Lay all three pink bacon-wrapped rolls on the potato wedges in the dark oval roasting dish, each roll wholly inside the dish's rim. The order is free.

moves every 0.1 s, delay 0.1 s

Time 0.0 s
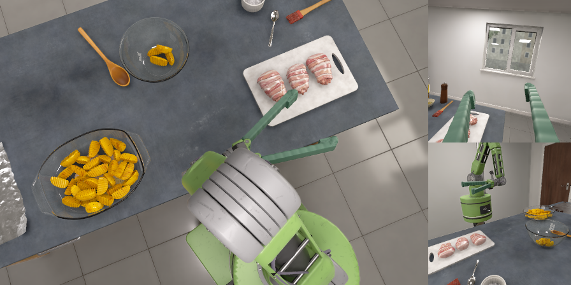C578 R566704311587507549549473417140e510605256

hold
R500503500
R500509500e500509500
R500517500e501517499
R500523500e499523501
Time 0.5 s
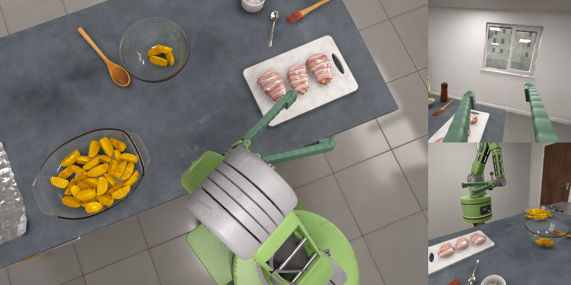C578 R566707311587507549549473417140e509606257

R500525500e496524503
R500523500e498522502
R500520500e500520500
R500519500e501519499
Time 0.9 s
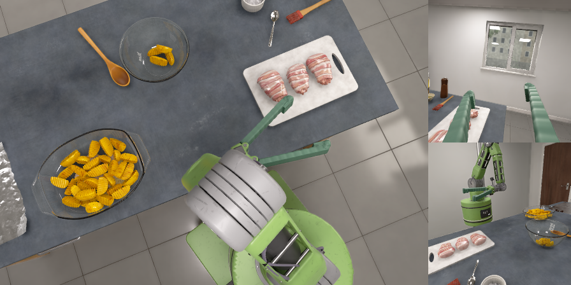C578 R566718311587507549548473417140e508617258

R500516500e504517496
R500509500e506510494
hold
hold
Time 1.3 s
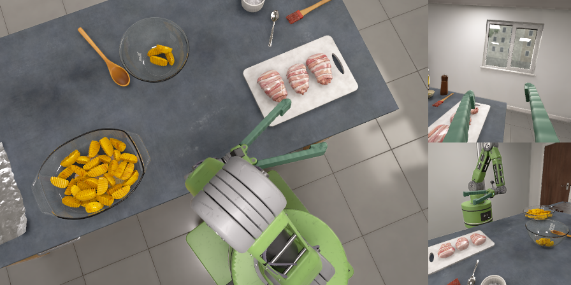C578 R566723311587507549548473417140e509624256

hold
hold
R500502502499500504460
R499504505497501508460
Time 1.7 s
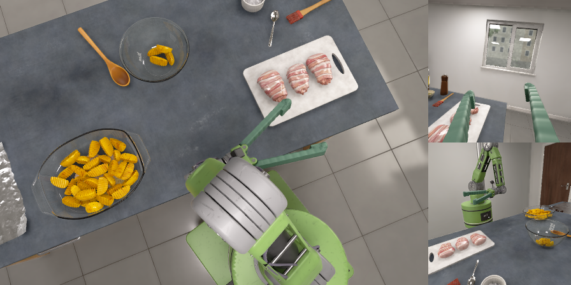C578 R566723311587508549549473417140e510623256

R499507507494501512460
R498510510493500514500
R497511512492499516460
R496511513490497517464
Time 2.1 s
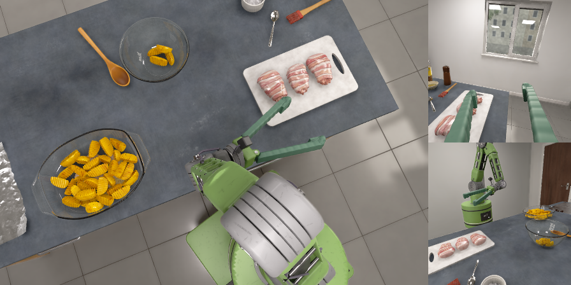C578 R565727315584527546552475418124e520617250

R496512514489495516500
R496513514490494515500
R495513515490492514500
R495513516490490513500
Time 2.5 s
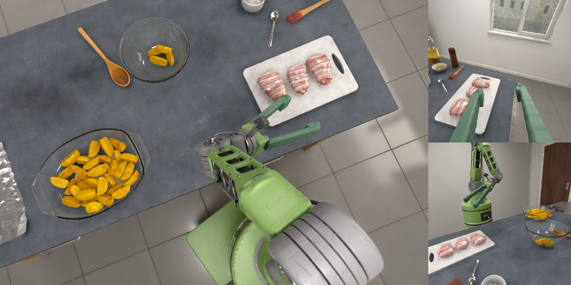C578 R563732321572553545563477426092e535610240

R496513516490488512500
R495514517490487511500
R495514516491486510500
R495514517493485510500
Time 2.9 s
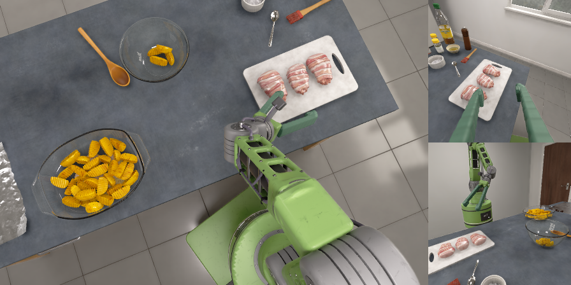C578 R562738329553571546579479442092e544608232

R495514517494484509500
R495514517494483508500
R495514517496482507500
R495514517497481506500
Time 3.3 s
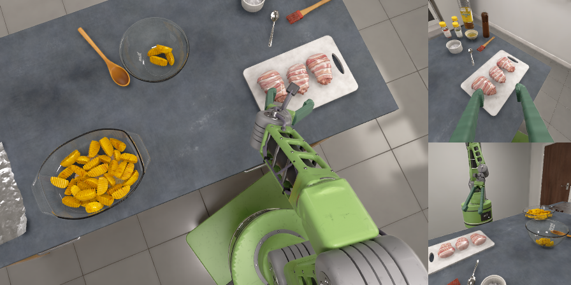C578 R559744336531581549593485465092e548607231

R495515516498481505500
R495514518500482505500
R495514518501482505500
R495514516502481505500
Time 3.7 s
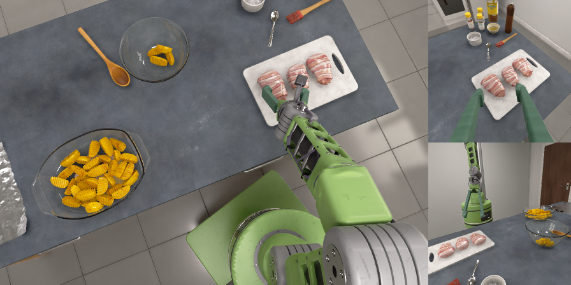C578 R557751344511584553599492492092e550608236

R495514515503482505500
R496513516505483504500
R496513517507483504500
R497514516508483504500
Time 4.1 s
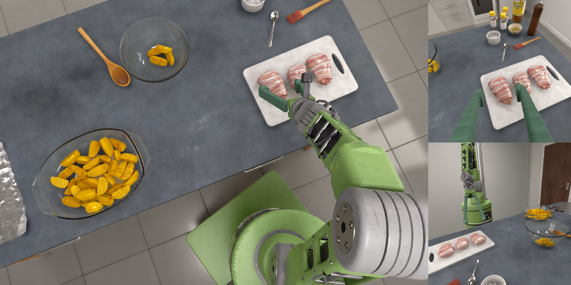C578 R555758351490581557598499519092e555611247

R497515514508484504500
R497514513508486504500
R497512510507489503500
R498510506506492502500
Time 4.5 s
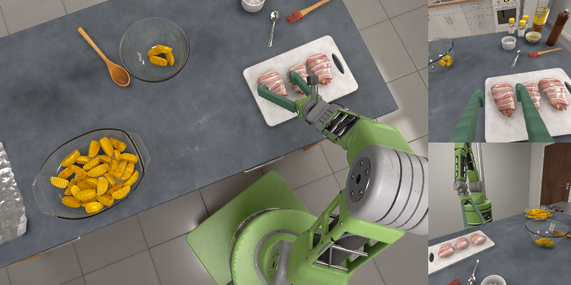C578 R554764357472574562591501541092e564617261

R499505503504496501500
hold
R499500500
hold
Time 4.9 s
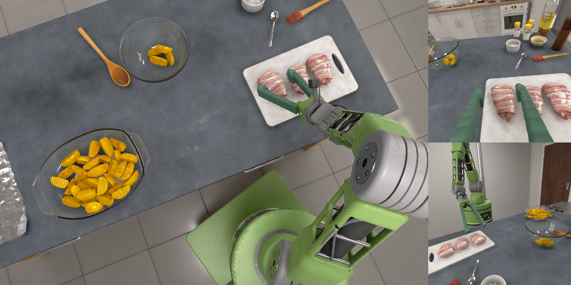C578 R554766358467570563589500546092e568620267

R500500499500500500503
R503499492
R506498484
R508499478
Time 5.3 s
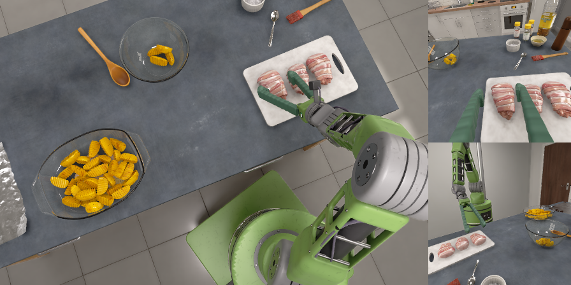C578 R554765356467570563589500546092e568620266

R507501477500499500500
R504509486
R500518496
R497523504499500500500
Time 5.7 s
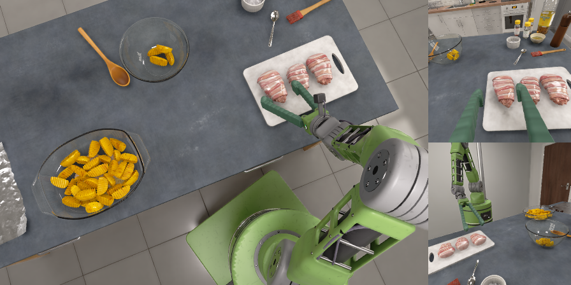C578 R557768348467570563589500547095e571619263

R496524508
R495522511
R494520514
R494512518
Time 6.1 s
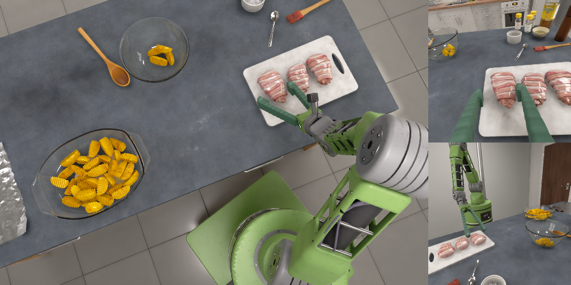C578 R555778352467570563588500547095e573626274

R495504521
R496500519
R497500515
R499500508
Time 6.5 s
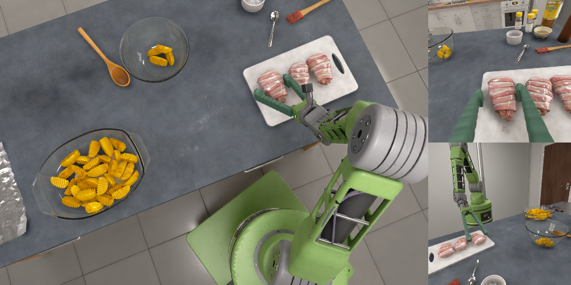C578 R553780360467571563588500547095e571630280

R500500503
hold
hold
R500500500500500500465
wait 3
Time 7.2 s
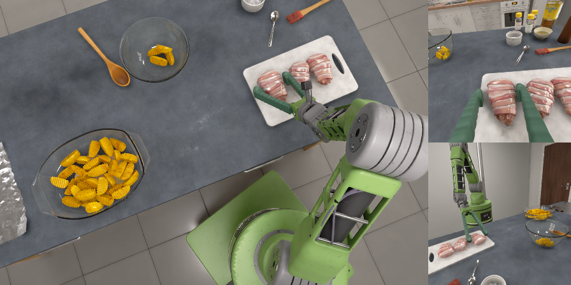C578 R552780362467571563589500546095e571630280

hold
hold
hold
hold
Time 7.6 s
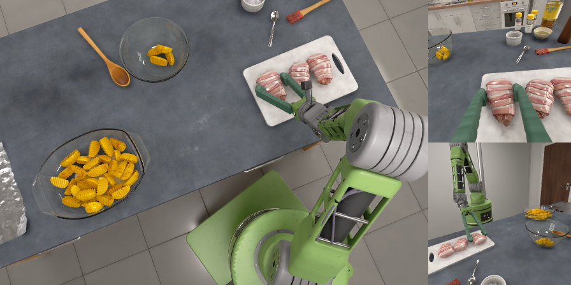C578 R552780362467571563589500546073e571630280

hold
hold
R500497500
R500490500
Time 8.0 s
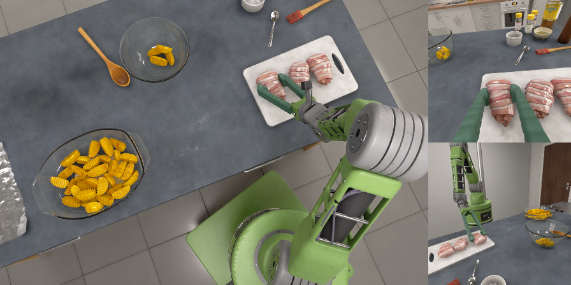C578 R552780362467570563589500547062e571630280

R500480500
R500469500
R493461497500498500500
R480461491500494500500
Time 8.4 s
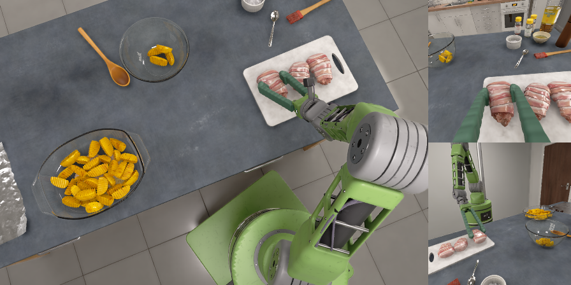C578 R552772362467571563589500546061e569625273

R467468485500491500500
R457481481500490500500
R452492478500490500500
R450498478500489500500
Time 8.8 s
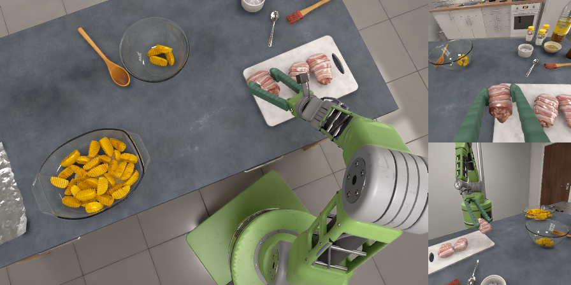C578 R540758356461571559583499556061e561616260

R450500477500488500500
R450500477500487501500
R450500477499487501500
R450499478499487500500
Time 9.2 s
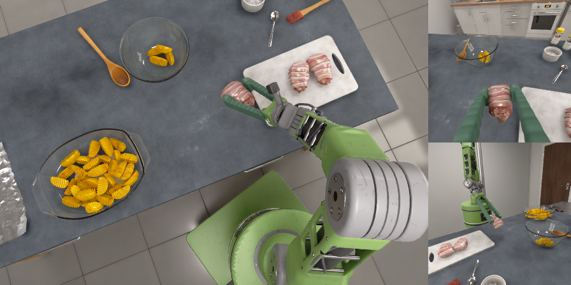C578 R518758346453571552573498569061e554614257

R450499477500486500500
R450500477500486501500
R451500477499486501500
R451500477499486500500
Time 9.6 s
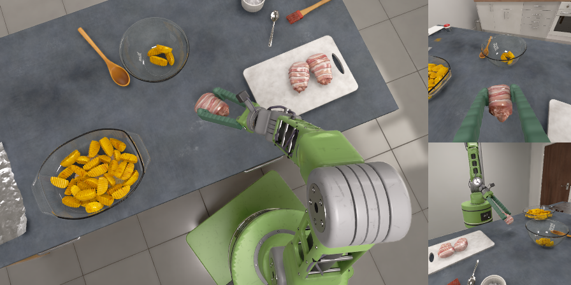C578 R496758336444572541558498581061e547614256

R451499477500486500500
R451499477500486501500
R452500478499486501500
R455500480499487501500
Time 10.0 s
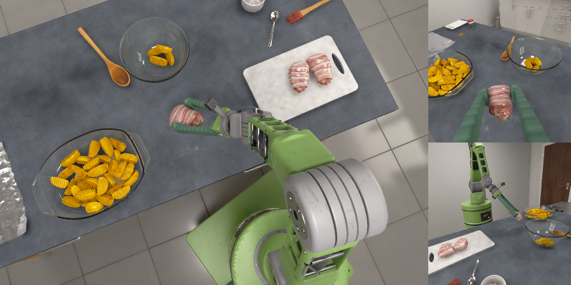C578 R474758326438573529540498592061e539615256

R462499482500489501500
R471499486500491501500
R481499491500494501500
R492499497
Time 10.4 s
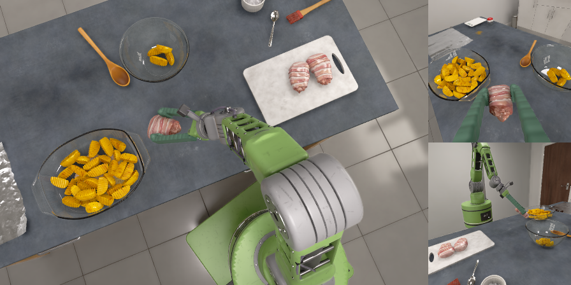C578 R457758319434573518525498597061e533616257

hold
R501499500
hold
R497500497
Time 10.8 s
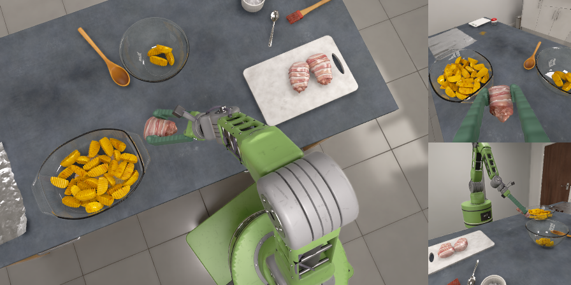C578 R455758318433573516523499597061e532616258

R491499490
R482500481500499500500
R473500473
R467500468499499499500
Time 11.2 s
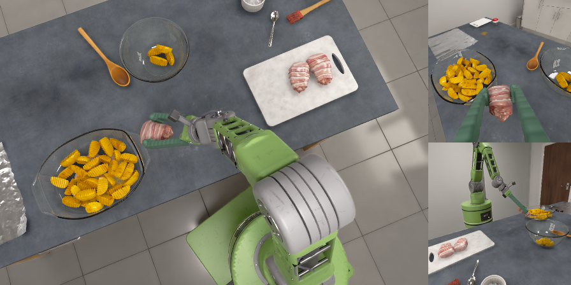C578 R450758314433573516522499598061e530616256

R464501464
R464502464499499500500
R465501464
R465502465499498500500
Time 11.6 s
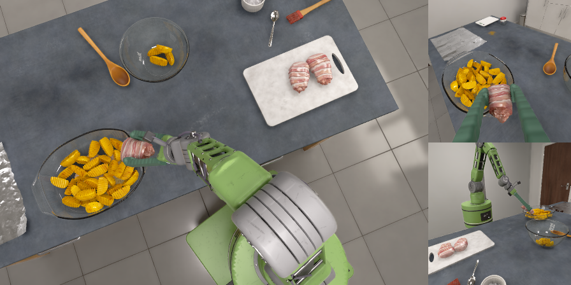C578 R435759299434574515521499598061e523615249

R467504466
R472509471
R478513477
R484518484
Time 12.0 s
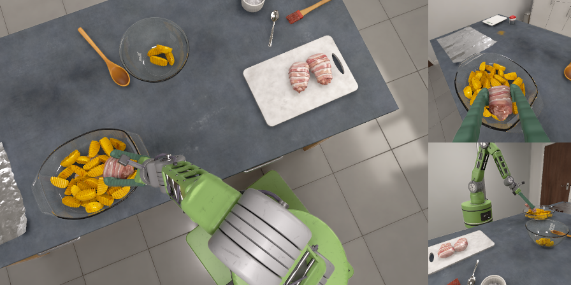C578 R421761285435575514520500598061e515617244

R490520491
R496518496
R499514499
R500510500500499500525
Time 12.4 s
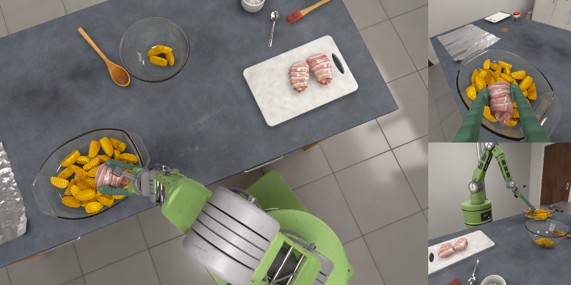C578 R416769280434574513520500598061e506621246

hold
hold
hold
R500501500
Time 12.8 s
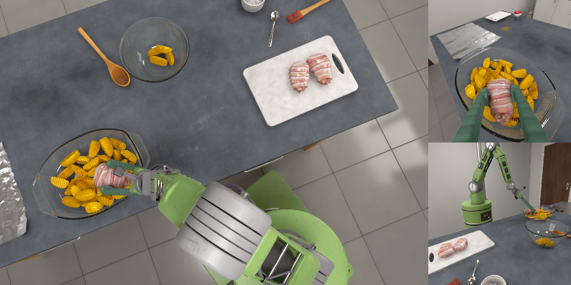C578 R416772280434574513519500598061e504623248

hold
hold
hold
hold
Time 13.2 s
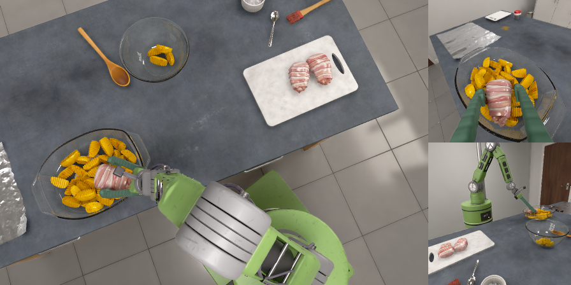C578 R416772280434574513519500598086e504623248

hold
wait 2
R501490499
R504479500
R510467504500502500500
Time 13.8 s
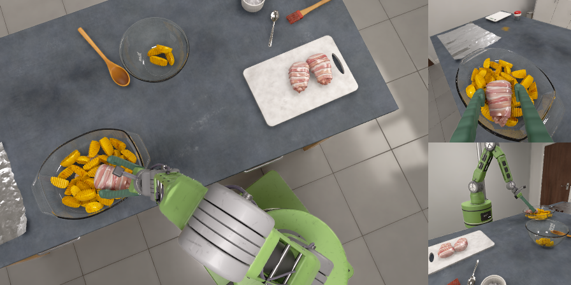C578 R416769280434574513519500598086e505622247

R515463511500504500500
R525471520500506500500
R535483528499508500504
R539493534499509499500
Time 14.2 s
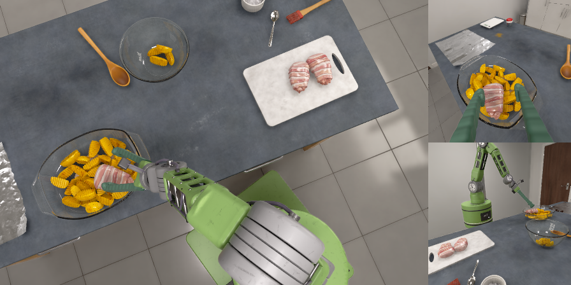C578 R425756286435574517526500597086e519614240

R541499535500510499500
R541501534501511499500
R542500533500511499500
R542500533500512499500
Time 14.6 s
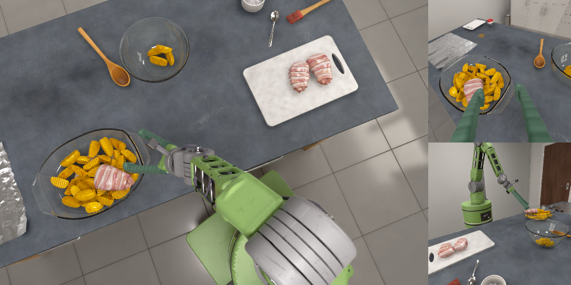C578 R443755301438574526540501592090e528612241

R543501532501512499500
R543501532501512499500
R544500531500512499500
R545500530500512499500
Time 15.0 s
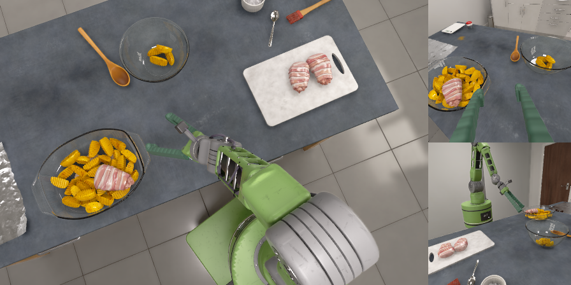C578 R462755314444575536554501584090e534611243

R546500528501513499500
R546500527501513499500
R547500526500513498500
R548500526500513498500
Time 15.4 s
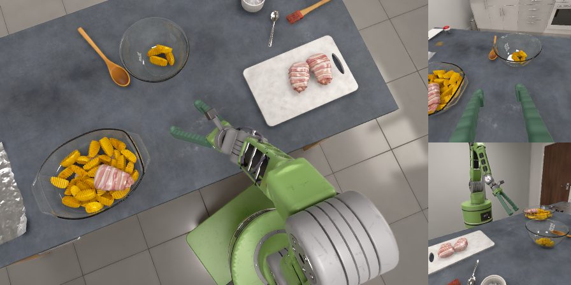C578 R482756326451575545568502573090e540610244

R548500524500513499500
R549500523500513499500
R550500522500514498500
R550500520501514498500
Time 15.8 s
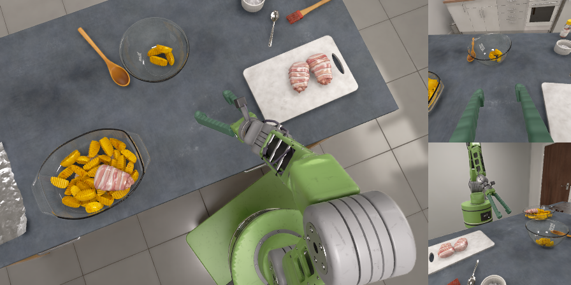C578 R504756336460575552581502559090e545610245

R551500519501514498500
R552500518500514499500
R552500517500514499500
R552499517500514499500
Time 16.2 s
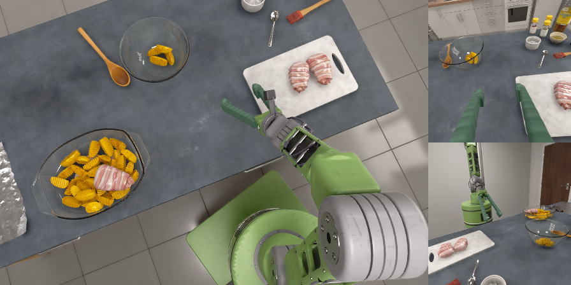C578 R526756343471576559591502542090e550610246

R552499516500515498500
R552500514500515498500
R552500513500514499500
R553500514500514499500
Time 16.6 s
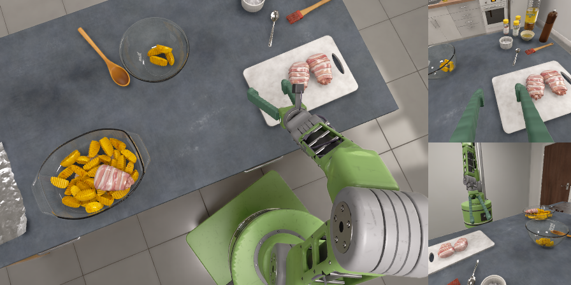C578 R548757349484576563597501523090e555611247

R553501514500514498500
R547505513500512498500
R540509514500510499500
R528513514500507499500
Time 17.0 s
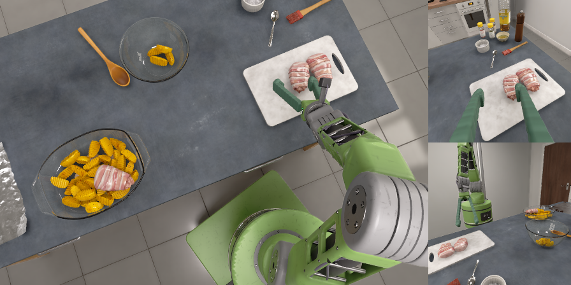C578 R569758354496576564600501505090e560612251

R515514512
R506509507
hold
hold
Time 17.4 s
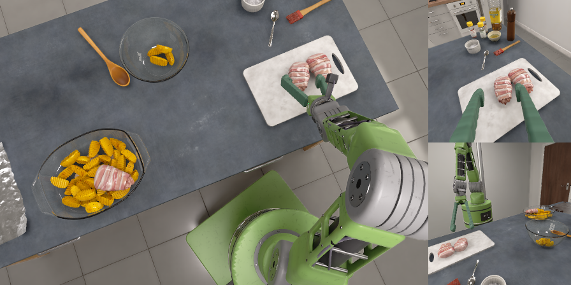C578 R575763359499576564600500501090e563616259

hold
R501509502500499500500
R501519504
R501524507500499500500
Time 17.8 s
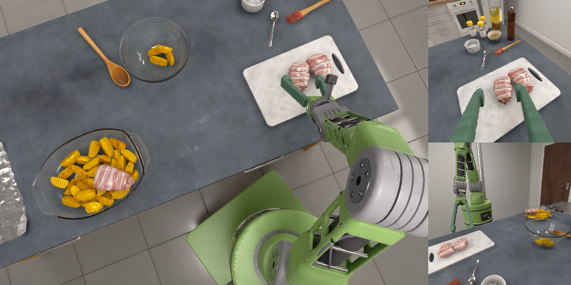C578 R576766359499576565600500501090e564617261

R500524508
R500524509
R500523512
R501517516
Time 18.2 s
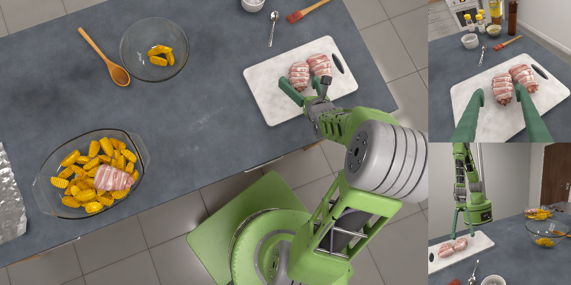C578 R576776363499576564600500502090e567623272

R503509520
R504503518
R503501514
R501500507
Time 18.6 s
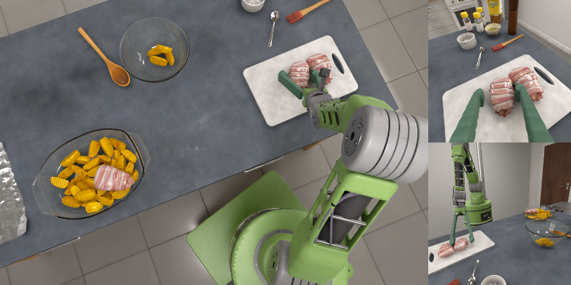C578 R577780370499576564600500502090e568628279

hold
hold
R500500500500499500467
hold
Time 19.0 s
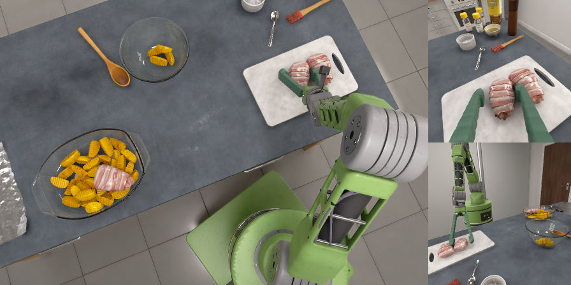C578 R577780371499576564600500502090e568629280

hold
hold
hold
R500500500
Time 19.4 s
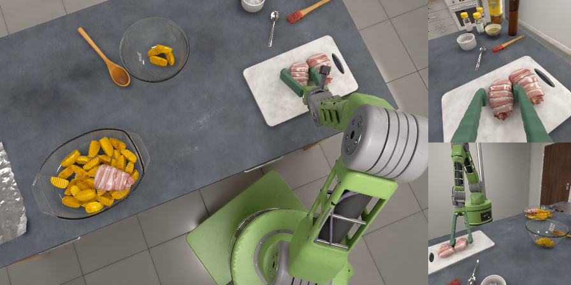C578 R577780372498576564600500503073e568629280

hold
hold
R500500500
R500495500
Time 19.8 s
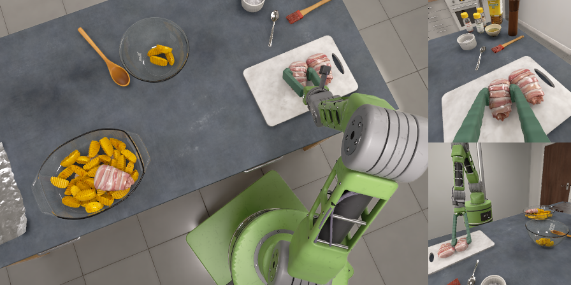C578 R577780372498576564600500503058e568629280

R500489500
R499481500
R498474500
R497470499
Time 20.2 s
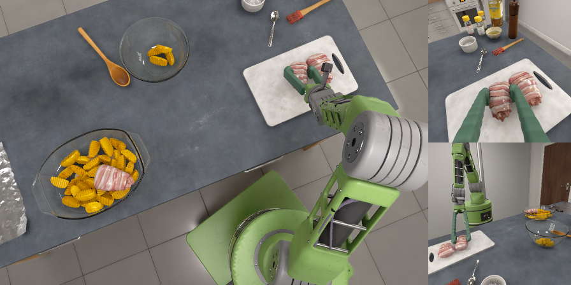C578 R577774371498576564600500503058e567626276

R495470498
R494474497
R495481498
R497490499
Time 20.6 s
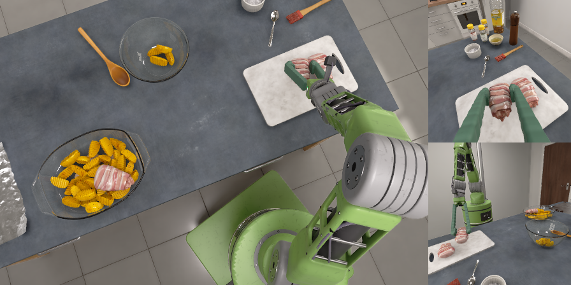C578 R575762371498576564600500503058e564619266

hold
hold
hold
hold
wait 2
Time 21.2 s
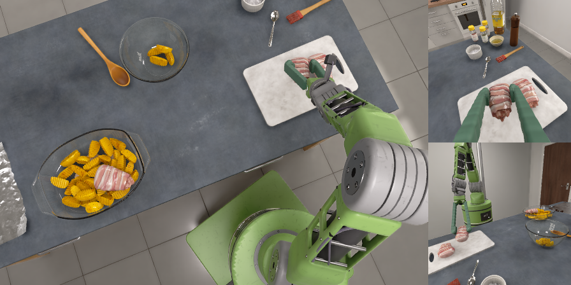C578 R574761370498577564600500503058e563618264

R490498496500499500500
R478498491500497500500
R466497485500494500500
R457496482500492500500
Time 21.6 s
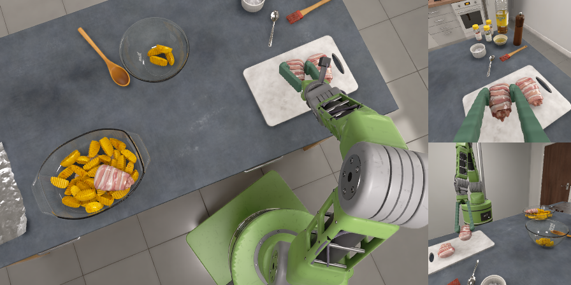C578 R568760368496577564600500506058e561617263

R452496480500491500500
R449496479500491500500
R449497479500490501500
R449497479500489501500
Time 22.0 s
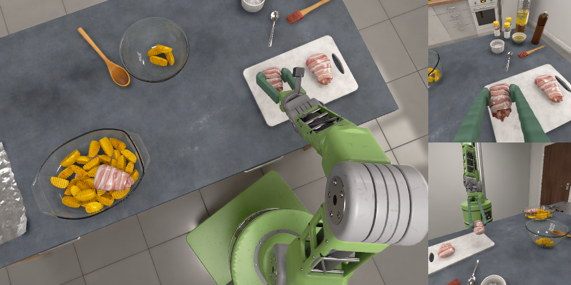C578 R547758360489576564598499518058e554614256

R449497479499488501500
R448498479499488501500
R448498479500488501500
R449499479500488501500
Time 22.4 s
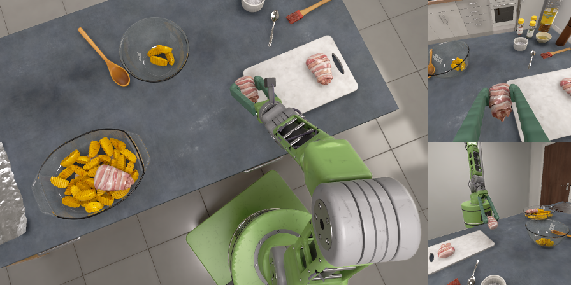C578 R525757351479577561594499534058e549612251

R449499479499487501500
R448500479499487501500
R448501479500487501500
R449501478500487501500
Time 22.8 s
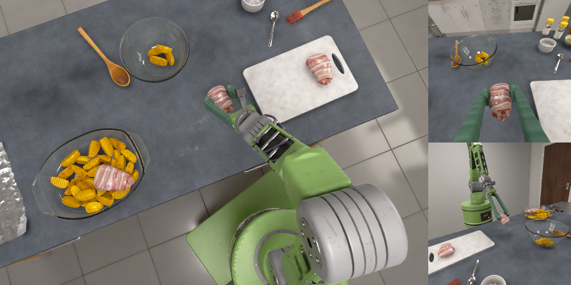C578 R503757342469577556587499550058e543611247

R449501478499487501500
R449501479499487501500
R449502479499486500500
R449501479500486501500
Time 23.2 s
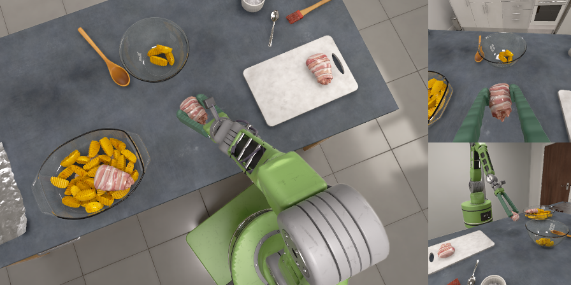C578 R481757333460577549576499565058e538611246

R449501478500487501500
R449501479499487501500
R449501479499487501500
R450501479499487501500
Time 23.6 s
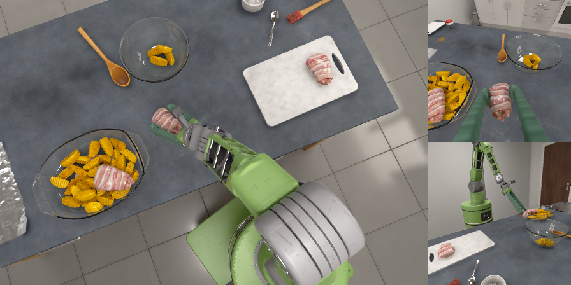C578 R459757324451578540562499578058e531613247

R450501478499487501500
R450501479500488501500
R450501479500488501500
R450500479499488501500
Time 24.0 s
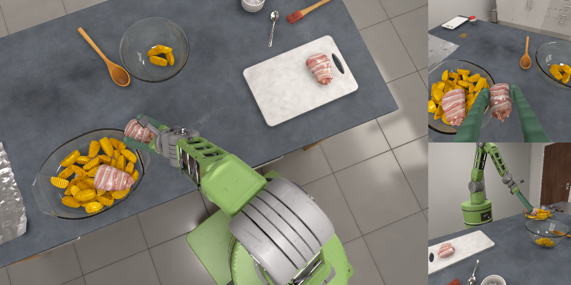C578 R436758314445578530547499588058e523615248

R450500479499489501500
R451500479499489501500
R450499479500489501500
R451499480500490501500
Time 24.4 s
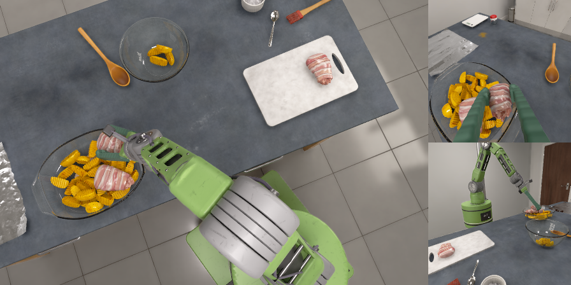C578 R414758305441578520532499595058e513619249

R453502480499491501500
R457506482499492501500
R466513487500493501500
R476519491500494501500
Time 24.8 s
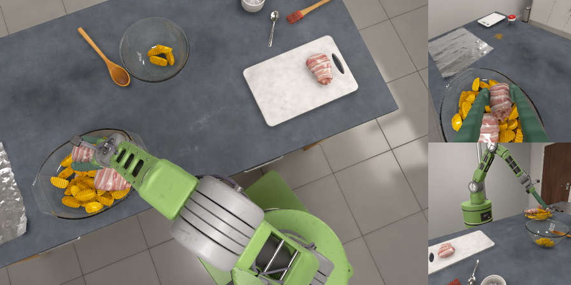C578 R395761297439579512519500598058e502625250

R488522496
R496521499
R500517500
R501513500500500500525
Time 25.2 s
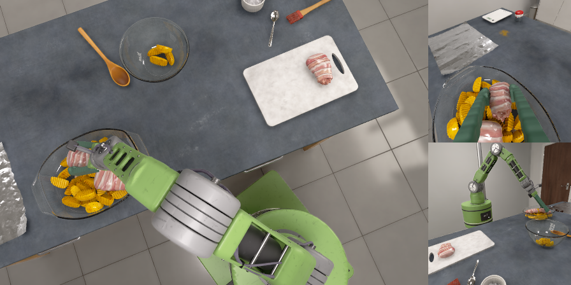C578 R390770295439578510516500599058e494631253

hold
R500502500
hold
hold
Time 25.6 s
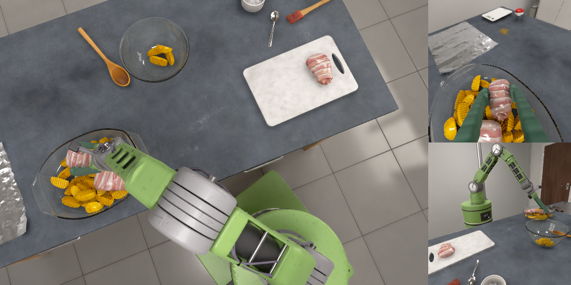C578 R390773295439578510516500599059e492633254

hold
hold
hold
hold
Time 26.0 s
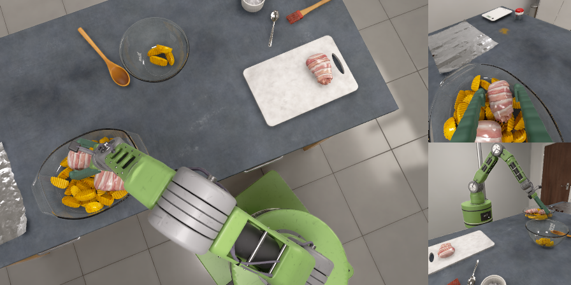C578 R390773295439578510516500599083e492633254

hold
R502489500
R505477500
R513467502500501500500
R522464506500503500500
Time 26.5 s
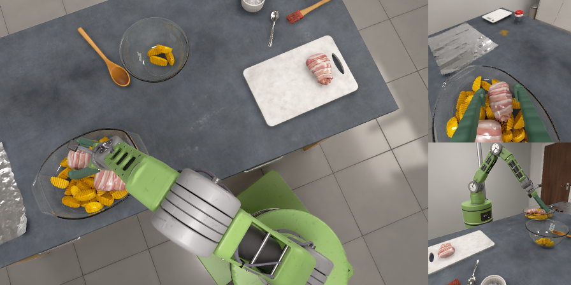C578 R391768295439578510516500599083e495630253

R535472512500505501500
R546483515501506501504
R551493518501506500500
R551499519500506500500
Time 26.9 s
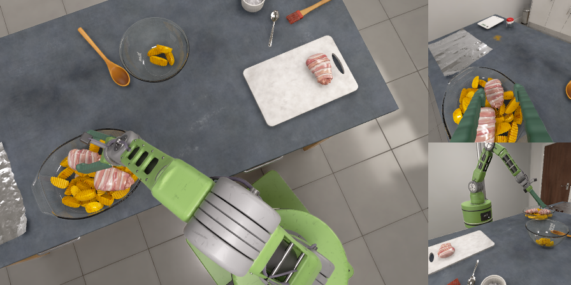C578 R405756299438577514522499598083e509621249

R552502519500507500500
R552502519501508500500
R551501519501508500500
R551502519501508500500
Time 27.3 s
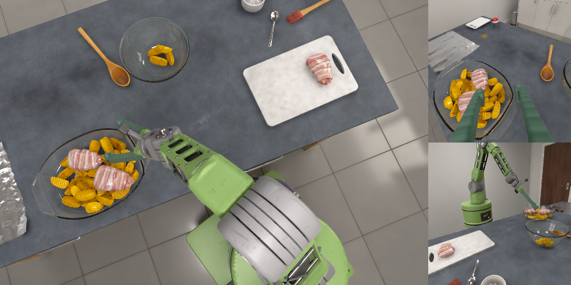C578 R428755308439576521532499595087e520616248

R552502519501508500500
R552500519501508500500
R551501519501509499500
R551501520501509500500
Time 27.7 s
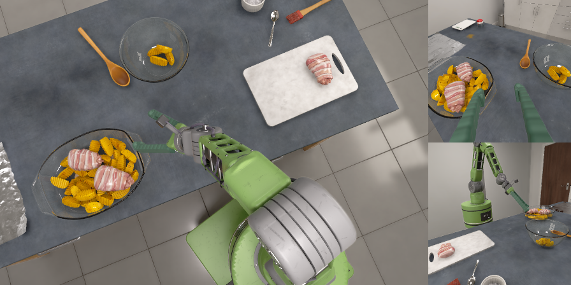C578 R451756316440575529543499590087e530613248

R551501520501509500500
R552500520501509500500
R551500519501509500500
R551500520501510500500
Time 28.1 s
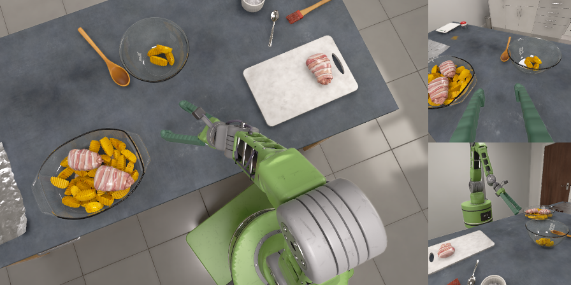C578 R473756324444574537554499584087e539612248

R551500520501510500500
R552501520501510500500
R552501520501509500500
R552500520501509499500
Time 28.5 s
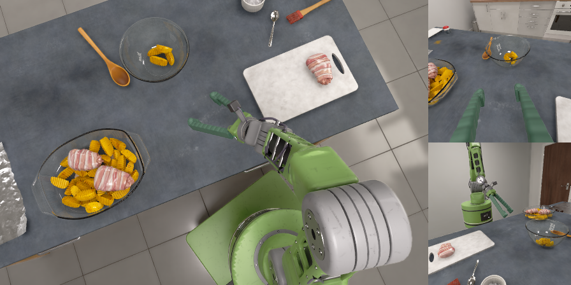C578 R496756332448572546565499576087e546611249

R551500520501510499500
R551500520501510500500
R552500520501509500500
R552500520501509500500
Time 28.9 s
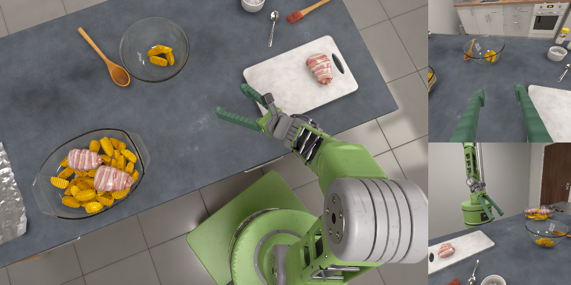C578 R519756340454571553575499567087e554612251

R552500520501509500500
R552501520501509500500
R552500520501509500500
R551500519501509500500
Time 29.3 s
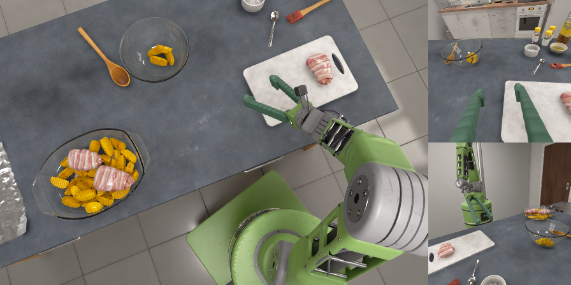C578 R542756349460570559582499557087e562614255

R551500520501509500500
R552500520501509500500
R552500520501508500500
R552500519501508499500
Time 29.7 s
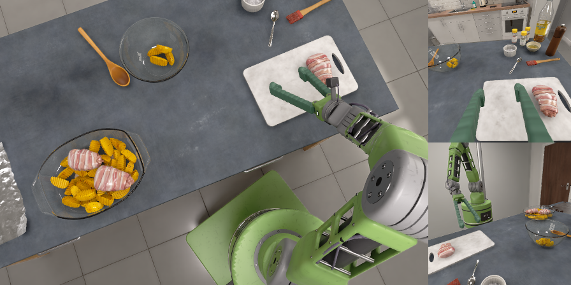C578 R564756357466569565589500546087e571617259

R552500520500507499500
R551501519500507500500
R547505519501506500500
R540509519501505500500
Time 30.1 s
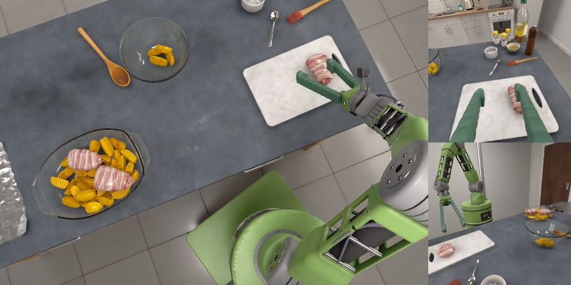C578 R587757365472568568593501538087e580621263

R527513517
R514515513501502499500
R505510507
hold
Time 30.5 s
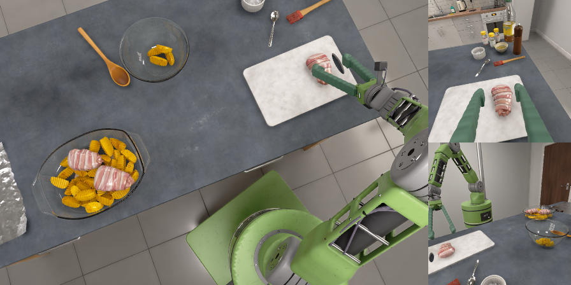C578 R600762372475568569594501534087e588628269

hold
hold
R499508504
R498517507
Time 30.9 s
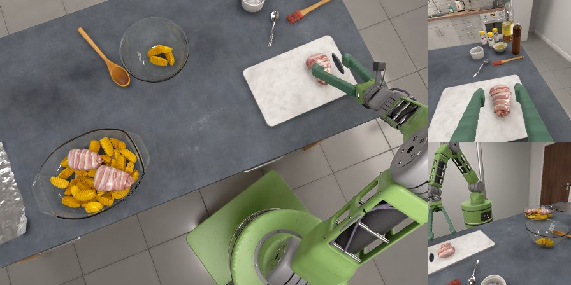C578 R600763373476567570594500533087e588628270

R497524510
R496526511
R496524510
R497521509
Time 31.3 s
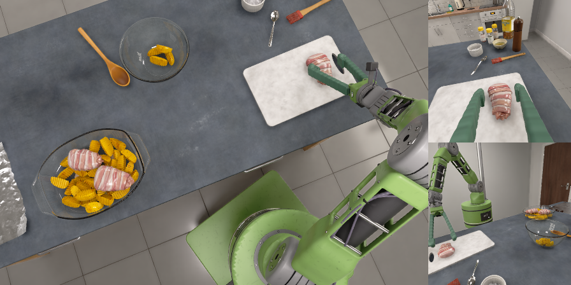C578 R599772377475567570594500533087e591634276

R498516506
R499511504
R499506503
hold
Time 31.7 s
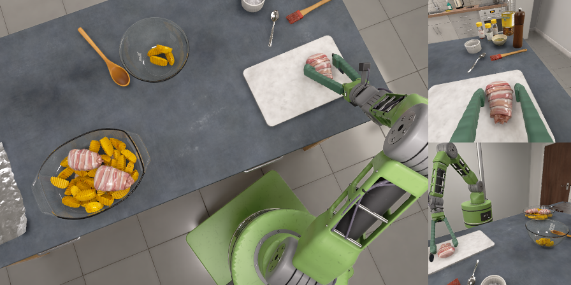C578 R598779380476567570594500533087e592640282

hold
hold
R500500499500500500472
hold
hold
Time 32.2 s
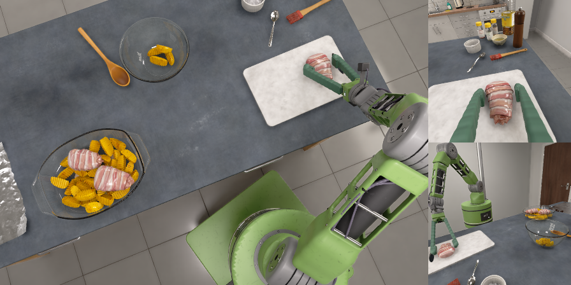C578 R597780380476567570594500533087e592640282

hold
hold
hold
hold
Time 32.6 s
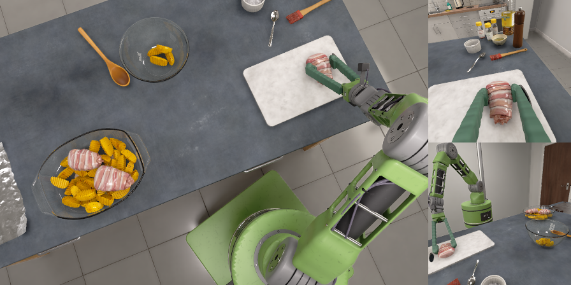C578 R598780380476567570594500533064e592640282

hold
R500497501
R500492500
R499485500
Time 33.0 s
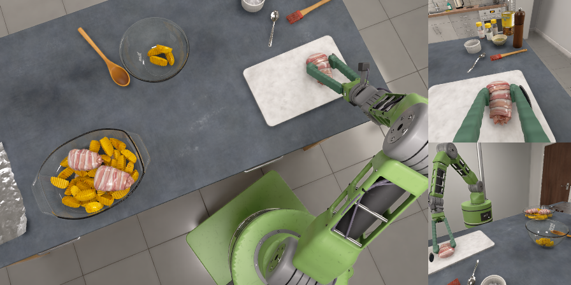C578 R598779380476567570594500533060e592640282

R499477500
R498471499
R496469498
R495472497
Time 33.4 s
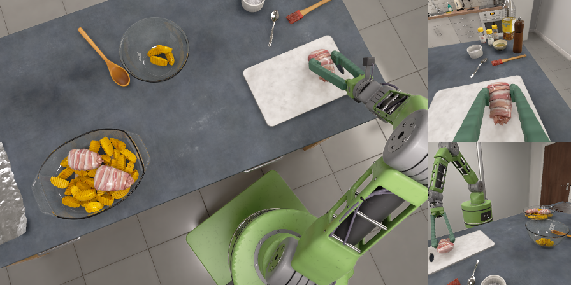C578 R597769380476567570594500533060e589634277

R495478497
R496486498
R498493499
R500498500
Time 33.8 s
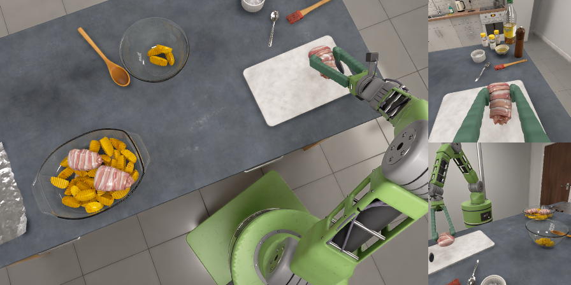C578 R595761379476568570594500533060e585628272

hold
hold
R490499495500498500495
R479498489500496500500
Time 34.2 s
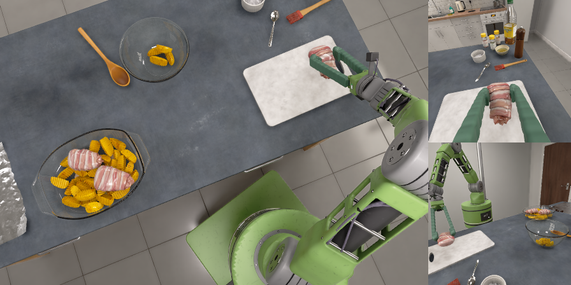C578 R594761379476567570594500533059e585628271

R467497483500494500500
R458497479500492500500
R453496476500489500500
R451496475499488501500
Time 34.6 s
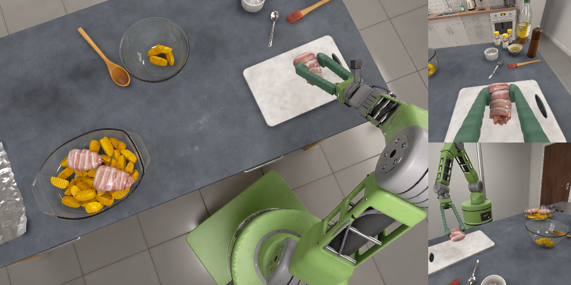C578 R579760371469567567591499542056e580624268

R451497475499488501500
R451497475500488500500
R451497474500487500500
R451496474499487501500
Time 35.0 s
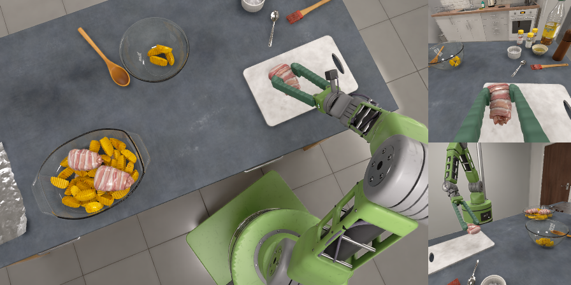C578 R558758360459568561582498557056e573620264

R451497475499486501500
R451497475500486501500
R451497474500486501500
R451497475500486501500
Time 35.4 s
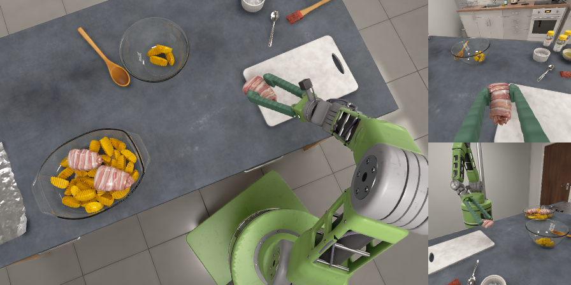C578 R536757349448568551569499572056e566617261

R451499475499485501500
R452500475499485500500
R452500474500485500500
R452500474500485501500
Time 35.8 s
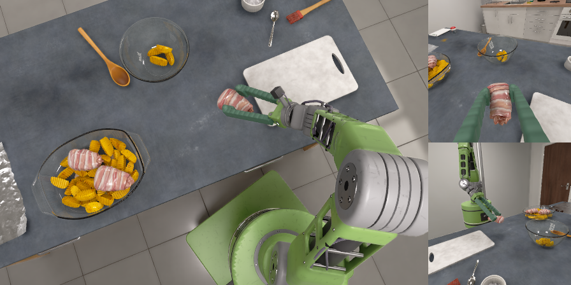C578 R514757338439569539552499585056e559616260

R452500474500485501500
R452500475499485501500
R451499474499485501500
R452500475500485501500
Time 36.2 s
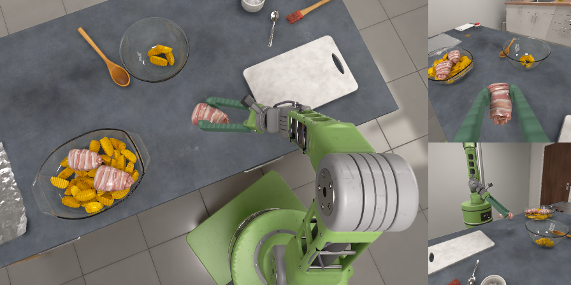C578 R493757327432569524533499595056e552616260

R452500475500485501500
R452500474500485501500
R452500474500485501500
R452500475500486501500
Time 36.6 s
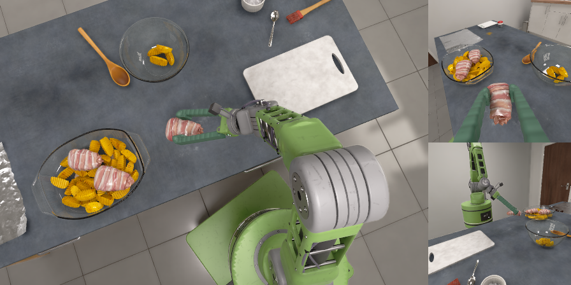C578 R472757316428569508511499599056e543616261

R452500475500486501500
R452499475500485501500
R453499475499486501500
R453500475499486501500
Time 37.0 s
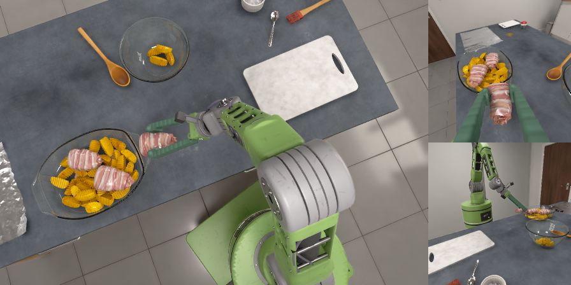C578 R450757305428569492489499599056e532619263

R452500475500487501500
R452500475500487501500
R452499475500487501500
R452499475500488501500
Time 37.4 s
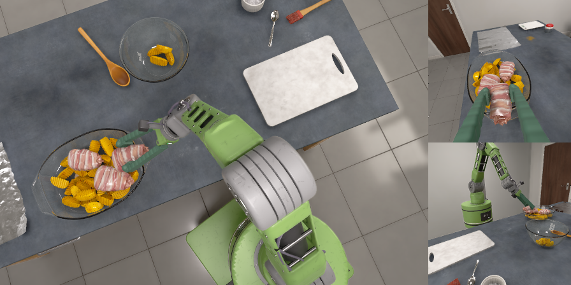C578 R429758294432569478469500595056e520623264

R453500475500488501500
R453500475500488501500
R452499476500489501500
R452499476499490501500
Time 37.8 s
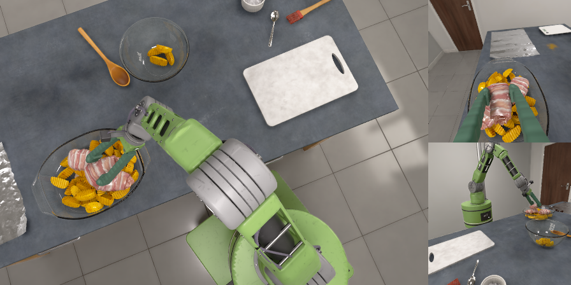C578 R408758283437570465452500588056e507629264

R455501476499491501500
R458504479500492501500
R464509482500493501500
R472515486500494501500
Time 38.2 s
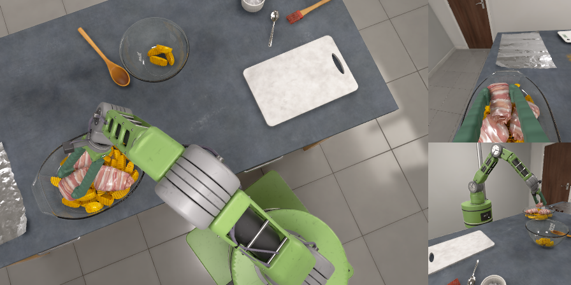C578 R389759273443570456440501580056e494637264

R484520492
R494521497
R499517500
R500513501500500501529
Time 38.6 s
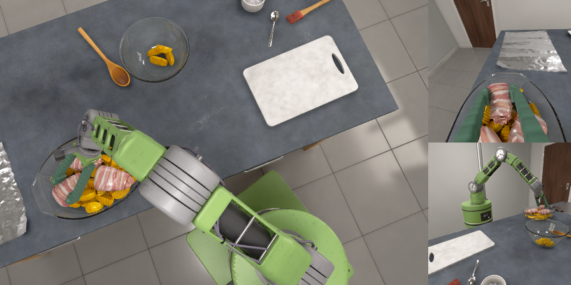C578 R383768269445569454436500577056e486645265

R501507501
hold
R501499500
R500500500
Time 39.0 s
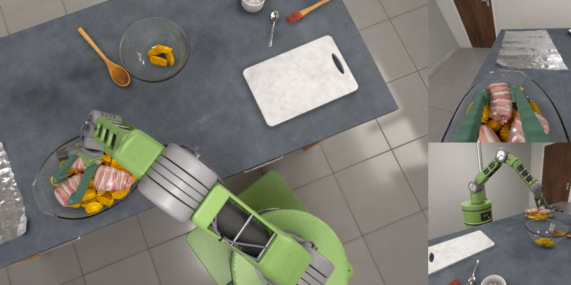C578 R383770270444569454436500577066e485647266

hold
hold
hold
hold
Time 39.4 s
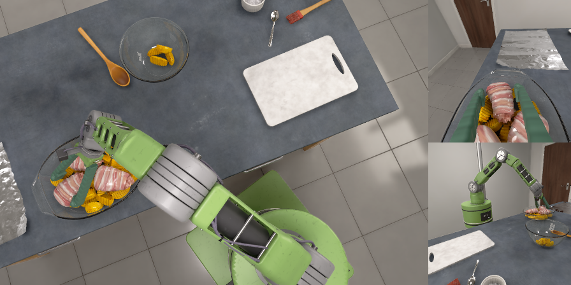C578 R383770270444569454436500577085e485647266

hold
R501491501
R502480501
R504467503
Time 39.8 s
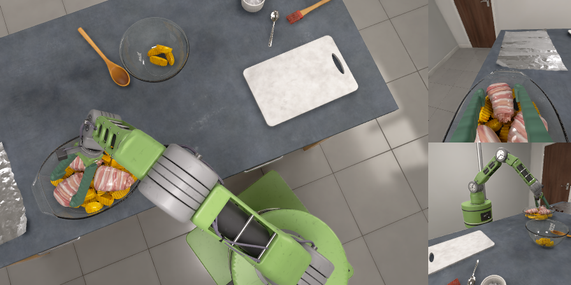C578 R383768270444569454436500577085e485646266

R506460505500500500520
R512459511
R519462516
R521468518
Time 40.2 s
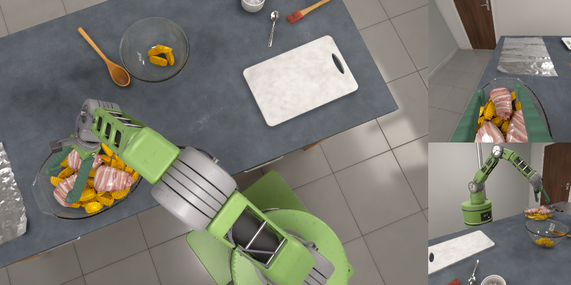C578 R387751273444569454437500577088e493638263

R520475516
R516483513
R512489510
R506495506
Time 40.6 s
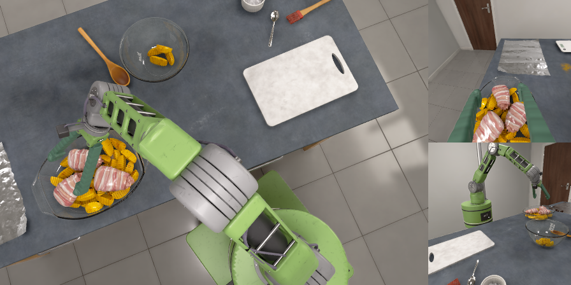C578 R395741280444569454437500577105e501632263

hold
hold
hold
hold
hold
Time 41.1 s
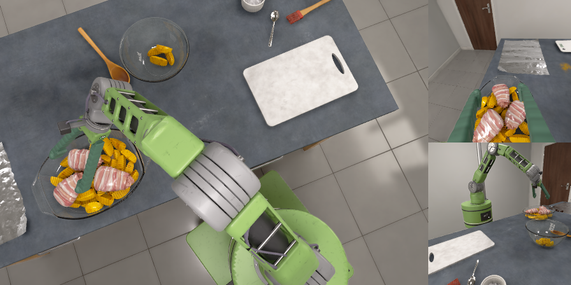C578 R396741281444569454436500577105e502632263

hold
hold
hold
hold
hold
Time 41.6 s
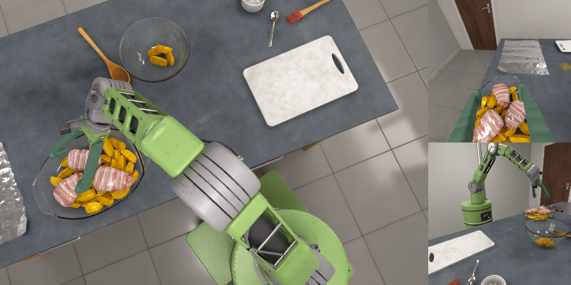C578 R396741281444569454436500577105e502632263

hold
hold
hold
hold
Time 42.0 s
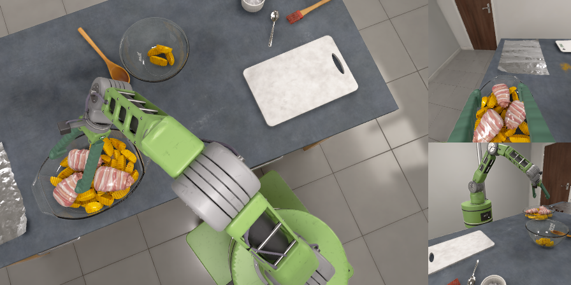C578 R396741281444569454436500577105e501632263

hold
hold
hold
hold
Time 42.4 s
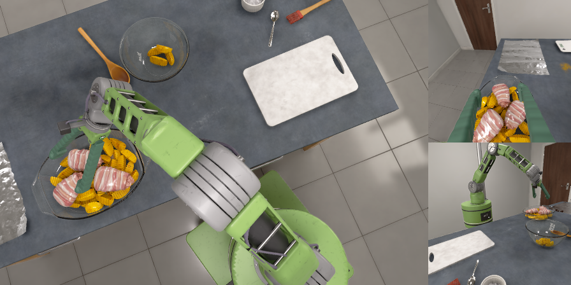C578 R396741281444569454436500577105e501632263

done
